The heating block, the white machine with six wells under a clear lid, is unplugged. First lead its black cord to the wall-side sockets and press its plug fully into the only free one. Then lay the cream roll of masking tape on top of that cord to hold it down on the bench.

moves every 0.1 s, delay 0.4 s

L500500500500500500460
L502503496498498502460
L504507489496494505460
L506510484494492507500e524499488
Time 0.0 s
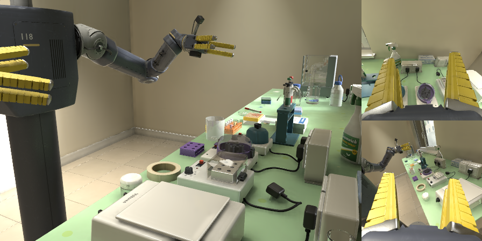C515 R432516401574507567560538430110e352589375 L541507536577507436439477424110e458540642

L506511482493491507500e527499486
L506513482493490508460
L506513482493490508463
L507512482492490508500
L508513480492489509500
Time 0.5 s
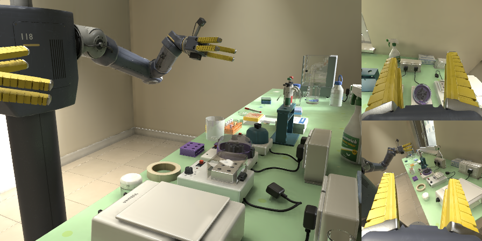C515 R432516401574507567560539430110e352589375 L542510531581509442447468421097e464541639

L508515477491488510500
L507516475491487511500
L508517476491487511500e527541429
L508517475490487511500
L508517475490486511500
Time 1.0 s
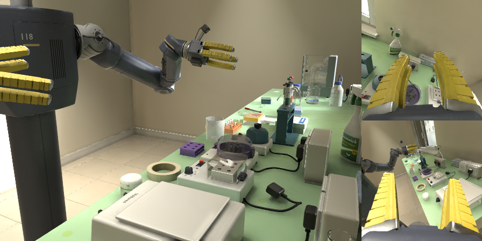C515 R432516401574507567560539430110e352589375 L546517520590516459472448419055e483554616

L508517476491486511500
L508517475491486511500
L508517476490486511500
L508517475490486510500
L508517476491486510500
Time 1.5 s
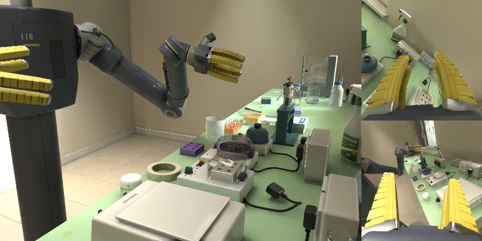C515 R432516401574507567560538430110e352589375 L550525508593527475500433426055e492570586

L508518475491487511500
L508518475490487511500
L508517476490486511500
L507517476490486510500
L507517475490487510500
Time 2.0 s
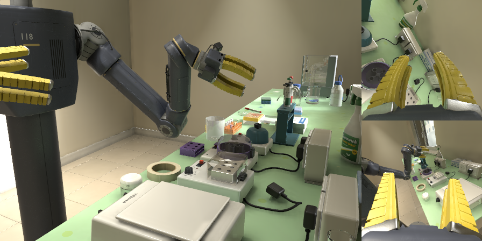C515 R432516401574507567560539430110e352589375 L554535493589545493533424444055e490581543

L507517475490487510500
L507517474491487511500
L507516475491486511500
L508516475490486510500
L507517475490487510500
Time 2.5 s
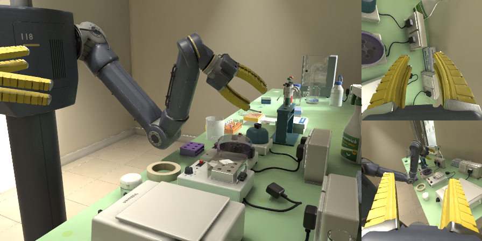C515 R432516401574507567560538430110e352589375 L558544480579561503559425470055e484581515

L507516475490487510500
L507516475490487510500
L507516474490487510500
L507516475490487511500e502479479
L507516475490487511500e505478483
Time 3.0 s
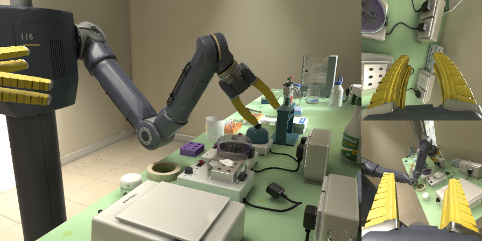C515 R432516401574507567560538430110e352589375 L561552468565576509576435496055e480575498

L508516475490487510500
L507516474490487510500
L507517476490487510500
L506519479489488510500
L505522483489487510500
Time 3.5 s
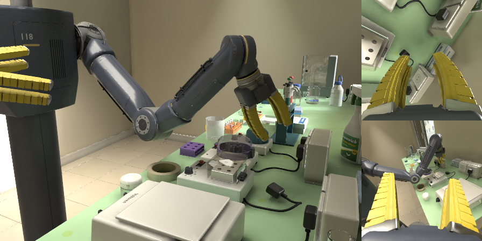C515 R432516401574507567560538430110e352589375 L565561455546588508585453526055e479564485

L503525488490487510500
L502528492490487510500
L500531496490488510500
L500529499491489509500
L500522500493492506500
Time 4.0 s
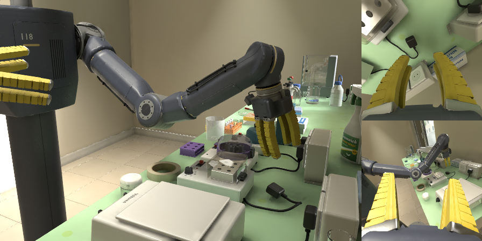C515 R432516401574507567560538430110e352589375 L568571443527596501582477553055e483553478

L500514500495495504500
L500507501498497502500
hold
hold
L500500500
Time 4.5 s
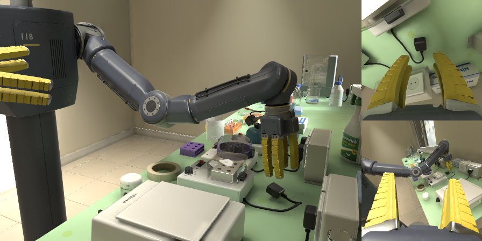C515 R432516401574507567560538430110e352589375 L568585441512599490572498569055e485552480

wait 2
L500510500500500500497
L501519499
L501524499
L501522499
L501520499
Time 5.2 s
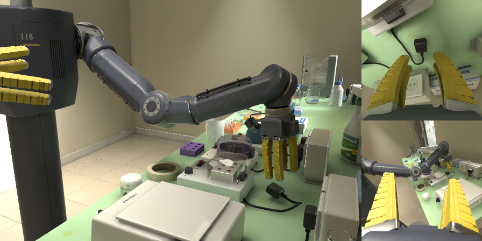C515 R432516401574507567560539430110e352589375 L568586442511599489571500571055e485552481

L501516499
L500509499
L500503500
hold
L500500500499500500471
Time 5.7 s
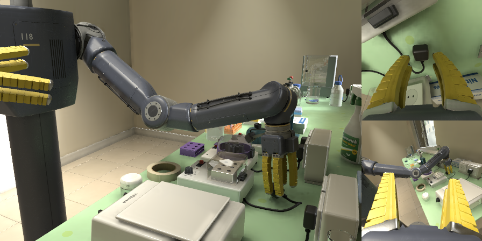C515 R432516401574507567560539430110e352589375 L569598441511599489571500571053e486556484

hold
hold
hold
hold
hold
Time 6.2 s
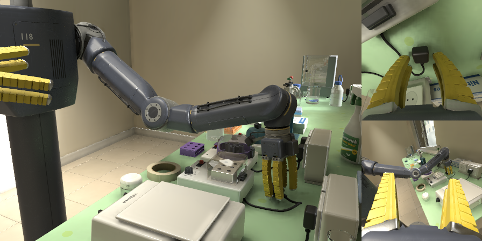C515 R432516401574507567560539430110e352589375 L569599441511599489571500571053e486556485

hold
hold
hold
hold
L500497500502505498500
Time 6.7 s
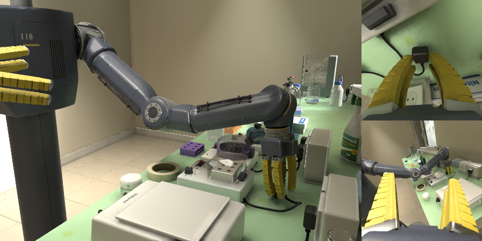C515 R432516401574507567560538430110e352589375 L569599441511599489571500571033e486556485

L500493500505509497500
L500490499507513495500
L501490498508515495500e502500502
L501493498508516495500
L501496497508517495500
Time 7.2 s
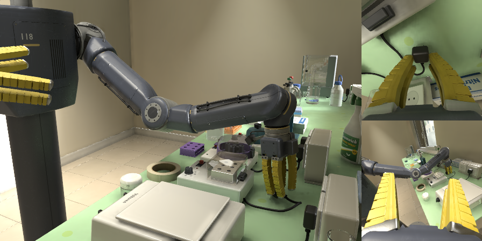C515 R432516401574507567560539430110e352589375 L569598441512599490574498567032e486557485

L501497496508517494500
L501498496508516494500
L501498496508516494500
L501498496508517494500
L500498495508517494500
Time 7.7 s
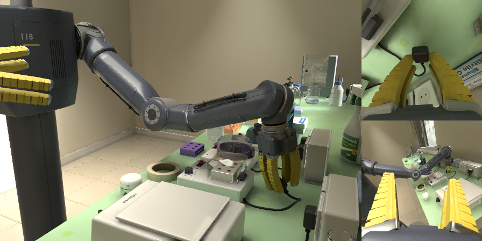C515 R432516401574507567560539430110e352589375 L569594439522598500590480540032e486557485

L500498495508517494500
L500498495508517494500
L501498496508516494500
L501498496508516495500
L500498495509517495500
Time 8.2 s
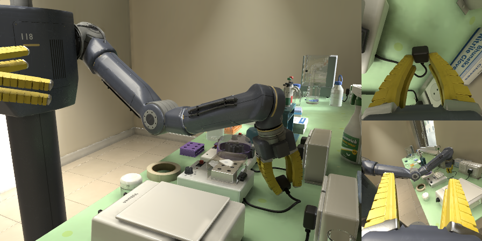C515 R432516401574507567560539430110e352589375 L569593437532594506594467511032e485559487

L500498495509517494500
L500498495508517494500
L500499495508517494500
L499498495508516494500
L499498494508516495500
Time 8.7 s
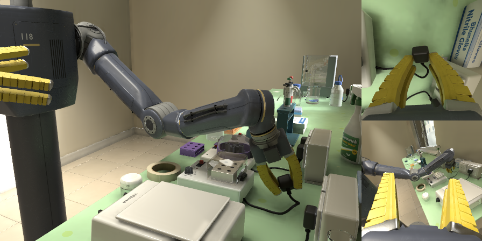C515 R432516401574507567560539430110e352589375 L569592435545589508588458477032e485562489

L500498495508517495500
L500499495508517494500
L499499494508517494500
L499498494509517494500
L499498494509517495500
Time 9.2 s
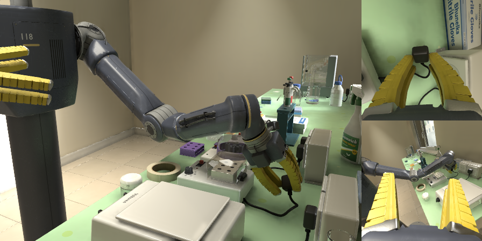C515 R432516401574507567560539430110e352589375 L569591432556583505571455447032e486566494

L498499495508517495500
L498499494508517495500
L498499494508517494500
L498499494508517494500e510499517
L498499494508517495500
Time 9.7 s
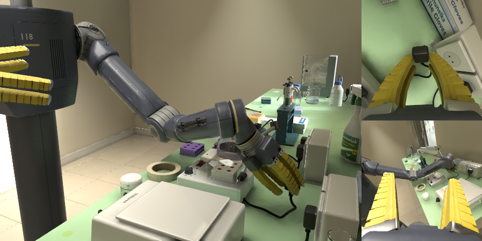C515 R432516401574507567560539430110e352589375 L569590428566575498543459419032e488569502

L499498494508517495500
L498498493508517494500
L499499495508516494500
L499498494509517494500
L499498494509517495500
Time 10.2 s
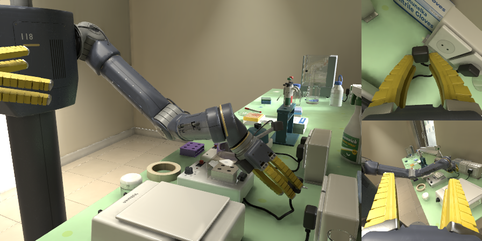C515 R432516401574507567560539430110e352589375 L568590425572569488515468407032e492569509

L498498494508517495500
L498499494508517495500
L498499494508516494500
L498498494508515495500
L499498496506513496500
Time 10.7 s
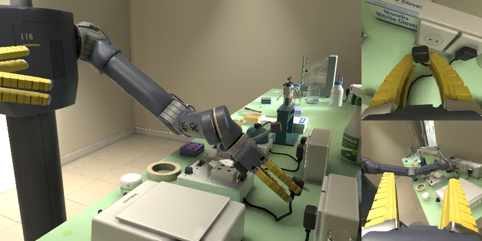C515 R432516401574507567560539430110e352589375 L567589422574563476483483403032e497567517

L500499497504510497500
L502500498503505498500
L504500498
L505501498
L504501498
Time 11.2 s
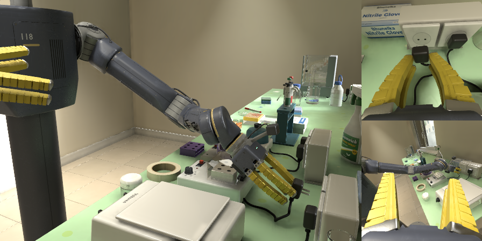C515 R432516401574507567560539430110e352589375 L566588419571560464456498410032e502563524

hold
L501500500
hold
hold
hold
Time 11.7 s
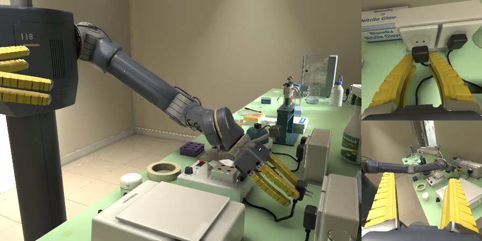C515 R432516401574507567560539430110e352589375 L568589418571560464455500411032e503561522

L505501499500501500500
L509502497500502500500
L509502497
L506501497501501500500
L504503498
L504506498
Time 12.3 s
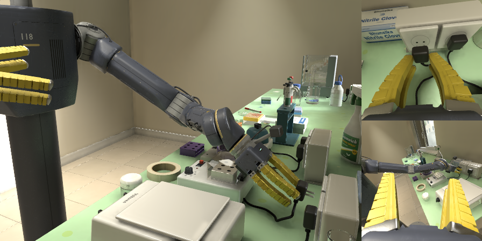C515 R432516401574507567560538430110e352589375 L569589417571560463454499411032e503560522

L503507499
L503508499
L502506500
L502504500
hold
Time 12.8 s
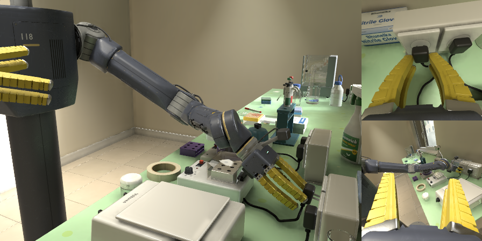C515 R432516401574507567560538430110e352589375 L572590416571560462453500412032e504559520

hold
L504503499
L506503498
L508502497
L510502496
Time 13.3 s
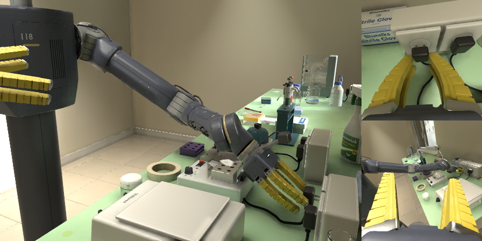C515 R432516401574507567560538430110e352589375 L572592416571560462453500412032e503560520

L510503496
L510503496
hold
hold
L508502497
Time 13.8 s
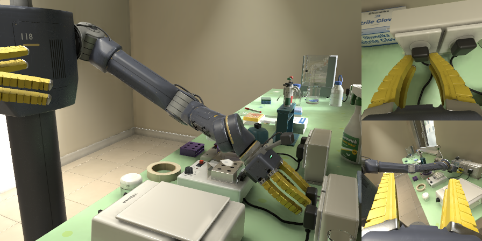C515 R432516401574507567560538430110e352589375 L574592415571560462453500412033e504559518

hold
hold
hold
L503499499
L499498501500500500510
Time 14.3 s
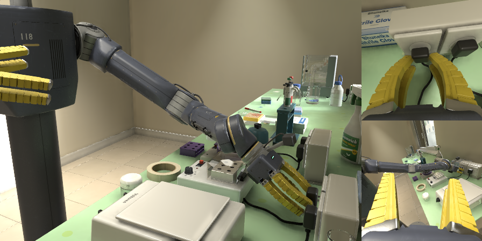C515 R432516401574507567560538430110e352589375 L575593414571560462453500412034e503558518

hold
hold
L502501499
hold
hold
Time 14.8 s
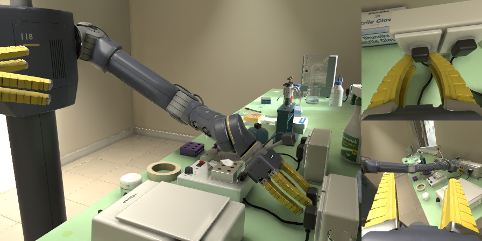C515 R432516401574507567560538430110e352589375 L574592415571560462453500412032e504559518

L499499500
L494498503
L489497506
L487497506500499500500
L489498504
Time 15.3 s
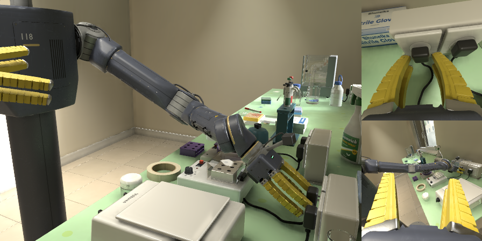C515 R432516401574507567560538430110e352589375 L574592414571560462453500412049e504558518

L493498503
L498499502
hold
L501501499500500500460
L501500500500500500460
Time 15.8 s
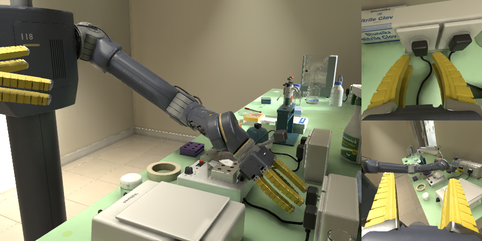C515 R432516401574507567560539430110e352589375 L569591417571560463454500411049e503561522

L500500500500500500460
hold
L500500500500500500460
L500500500500500500463
hold
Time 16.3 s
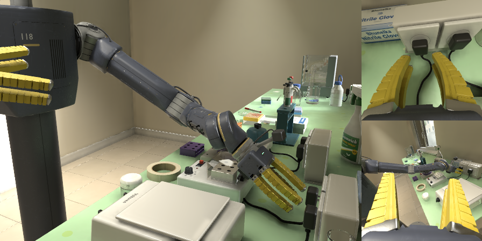C515 R432516401574507567560539430110e352589375 L569591417571560463454500411048e503561522

hold
L501500500
L504500498
L507500496
L508501495
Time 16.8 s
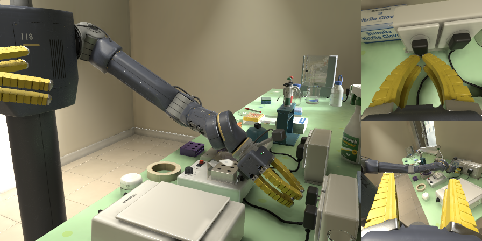C515 R432516401574507567560539430110e352589375 L569591417571560463454500411000e503561522

L508503496
L510504496
L511505495
L513505495
L515506494
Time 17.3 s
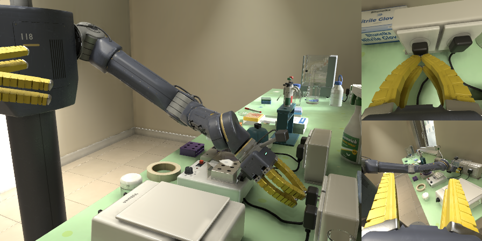C515 R432516401574507567560538430110e352589375 L571591416571560463454500411000e503560520

L515507494
L516507493
hold
L514506494
hold
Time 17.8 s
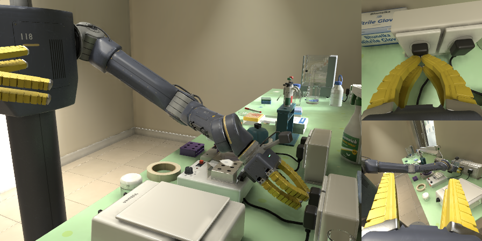C515 R432515401574507567560538430110e352589375 L573592415572558462454499411000e503559518

hold
L503499500
L492492505503501503538
L485485511504502507500
L479476517506503510500
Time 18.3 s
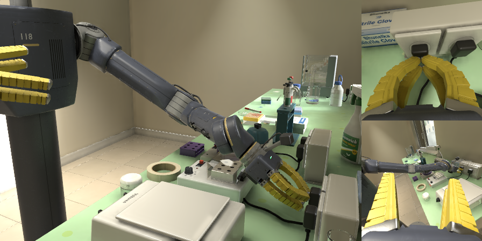C515 R432515401574507567560538430110e352589375 L574592414572558462454499411000e503559518

L477473522508505513500
R500500500 L476471525510506515500
L473471530511507516500
L468474535510507516500
L465482540509505514500
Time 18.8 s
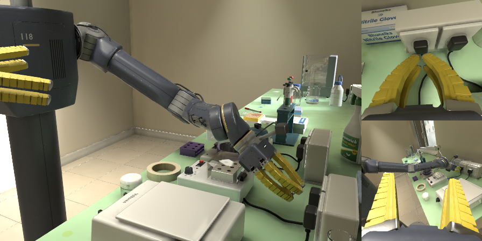C515 R432516401574507567560539430110e352589375 L567585420565567464451501413017e507557525

L462490543507504511500
L462496545506503508500
L462500546505503507500
L461502546505502507500
L461502546504502507500e501493541
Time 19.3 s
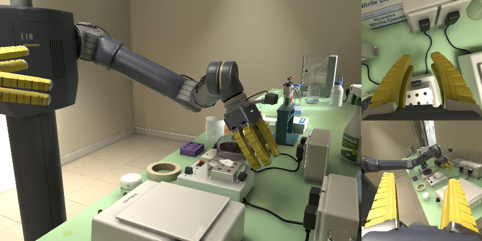C515 R432516401574507567560539430110e352589375 L553573436544585470442501418045e512550534

L461501546504502507500e500492541
L460503546504502507500e499490540
L460505544504502506500e497490539
L459508543504502506500e495493537
L458514539504502505500
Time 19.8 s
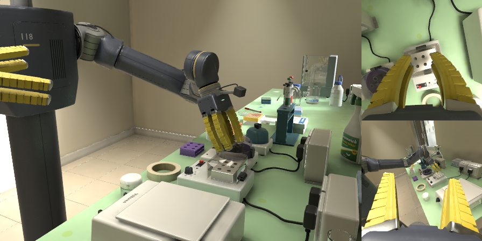C515 R432516401574507567560539430110e352589375 L534572459533591475438501421045e514548555

L456520535
L457526529502501503500
L459529524e484519520
L468525517
L477518512
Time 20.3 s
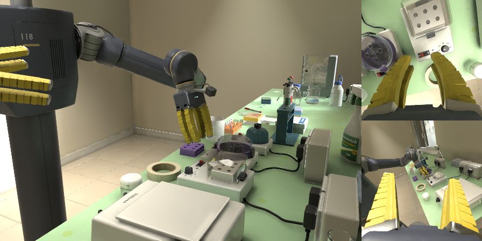C515 R432516401574507567560539430110e352589375 L513576482525595479436500424045e512545576

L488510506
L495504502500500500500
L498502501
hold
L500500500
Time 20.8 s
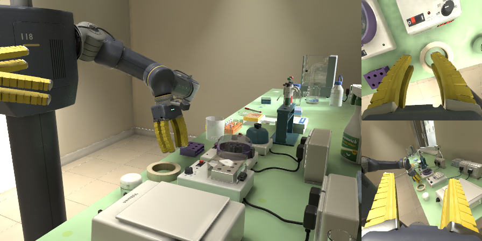C515 R432516401574507567560539430110e352589375 L495588493522596481435500424045e505552585

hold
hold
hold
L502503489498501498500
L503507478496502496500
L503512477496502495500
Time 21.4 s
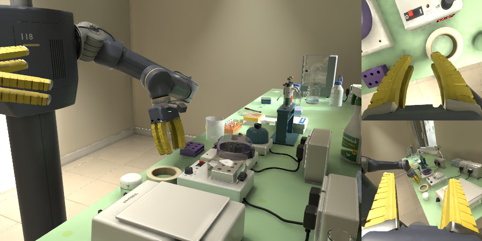C515 R432516401574507567560539430110e352589375 L494589494522596481435500424045e504553586

L502517483497501496500
L501521491
L500523496499500499500
L500522500e485518506
L500519500
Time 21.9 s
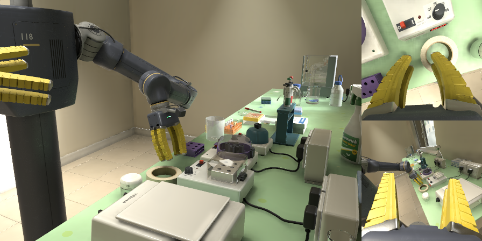C515 R432516401574507567560539430110e352589375 L495593487527593476433500426045e503558581

L500511500
hold
hold
L500500500500500500469
hold
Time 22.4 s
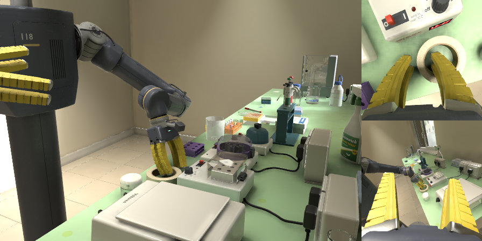C515 R432516401574507567560539430110e352589375 L495604485528593475433500426045e496568582

hold
hold
hold
hold
hold
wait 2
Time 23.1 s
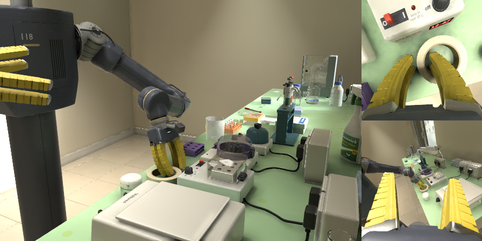C515 R432516401574507567560539430110e352589375 L495604485528593475433500426030e496568582

L500500500500500500497
L500500500500500500497
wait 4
L500486500
L501471500
L503459498
L507455496
L517455492e525467486
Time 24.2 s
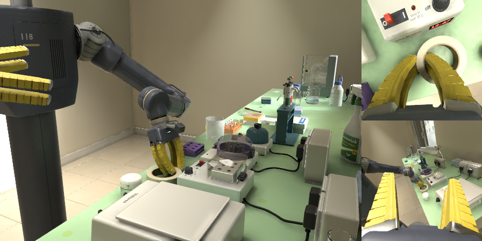C515 R432516401574507567560538430110e352589375 L495604485528593475433500426016e497567582

L527458487500499500500e522469485
L535465481e518475482
L540472477e514481480
L543481473500499500500e510490477
L545489471e507497475
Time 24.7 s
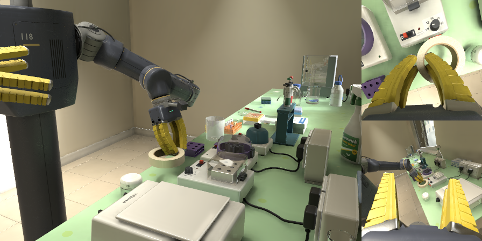C515 R432516401574507567560539430110e352589375 L498584483528593475433500426016e507554577

L545495470e504503472
L546498470499499499500e502505471
L546500469e501506468
L545501469e501505466
L545501469500499499500e500503464
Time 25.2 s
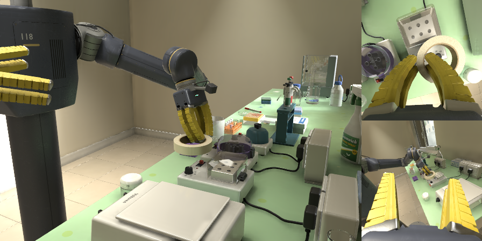C515 R432516401574507567560538430110e352589375 L519571470528593476434500424016e514545565

L545500470
L546500469499499499500
L545503470499499499500
L541514472
R500500500 L534527477
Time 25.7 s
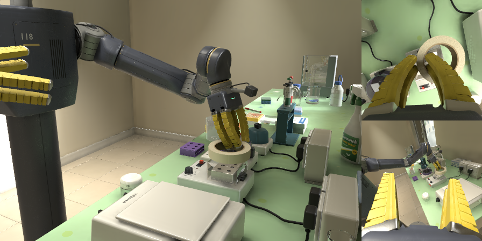C515 R432516401574507567560538430110e352589375 L545571452528593477436500423016e515546544

L523540485
L512546493
L504541498
L502529499
L501517500
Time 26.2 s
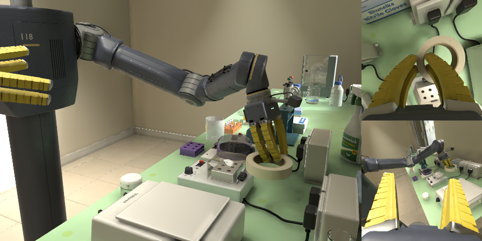C515 R432516401574507567560539430110e352589375 L565578438528593477436499423016e512546526

L500507500
L500502500
L499501500
hold
hold
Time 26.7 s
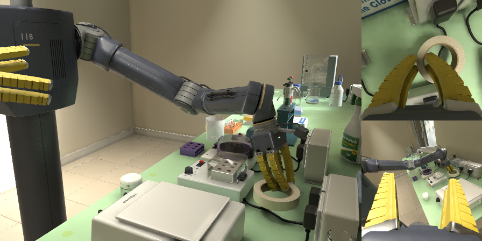C515 R432516401574507567560539430110e352589375 L568593436528593476436500423016e510551525

hold
L500509500
L500517500
L500519500
L500512500
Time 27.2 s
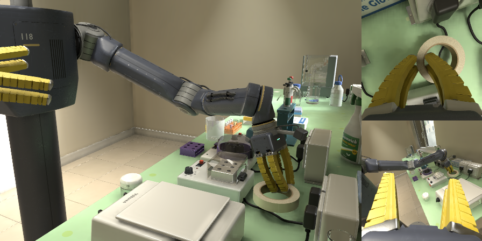C515 R432516401574507567560539430110e352589375 L568594436529593476436500423016e509552525

L500510500
L500509500
hold
hold
L500501500500500500500
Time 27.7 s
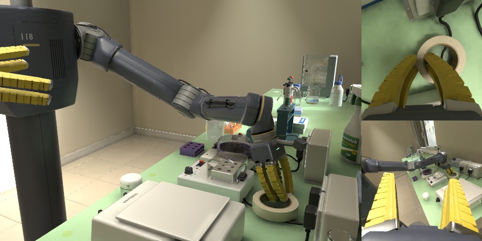C515 R432516401574507567560538430110e352589375 L568601436529593476436500423016e508555525

hold
L500501500500500500526
hold
hold
hold
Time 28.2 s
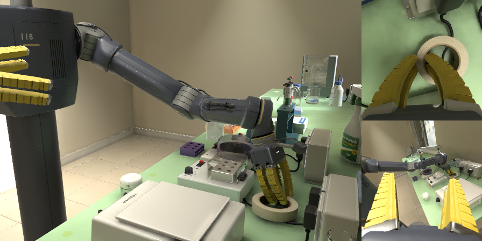C515 R432516401574507567560538430110e352589375 L568603436529593476437499423016e507555525

hold
hold
L500498500
L500488500
L500477500
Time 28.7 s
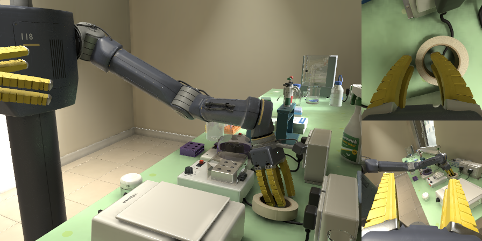C515 R432516401574507567560538430110e352589375 L568603436529593476437499423043e507555525

L499470501
L496468502
L492464504e506491505
L488462506
L484461508
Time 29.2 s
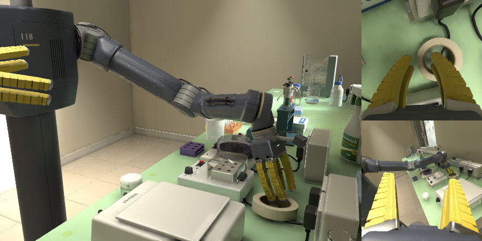C515 R432516401574507567560538430110e352589375 L568597437529593476437500423043e508554526

L482462509
L484469508
L489478506
L494488503
hold
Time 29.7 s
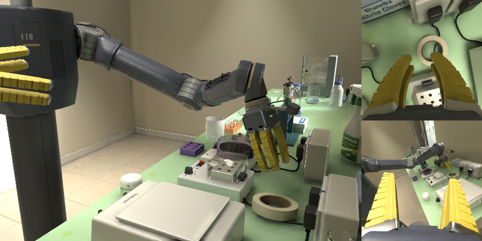C515 R432516401574507567560539430110e352589375 L562577440529592475437500423043e512548530

hold
hold
hold
hold
hold
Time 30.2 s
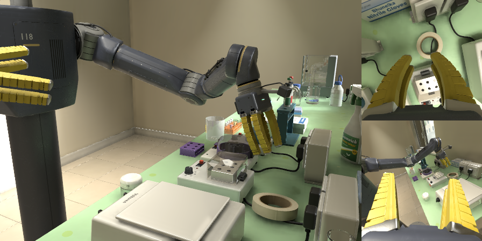C515 R432516401574507567560539430110e352589375 L558569442529593476437500423043e514544533

hold
hold
hold
hold
hold
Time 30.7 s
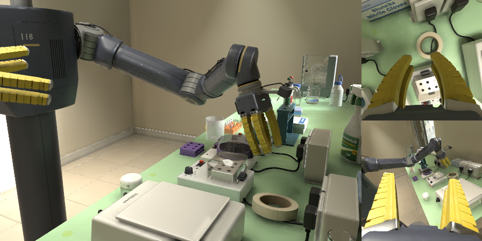C515 R432516401574507567560538430110e352589375 L558569442529593476437500423043e514544533

hold
hold
hold
hold
hold
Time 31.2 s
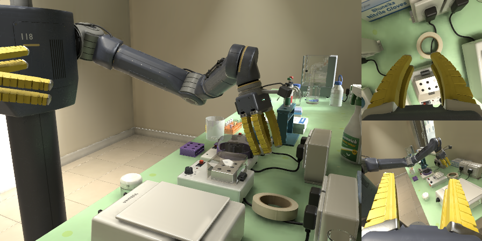C515 R432516401574507567560538430110e352589375 L558569442529593476437500423043e514544533

done
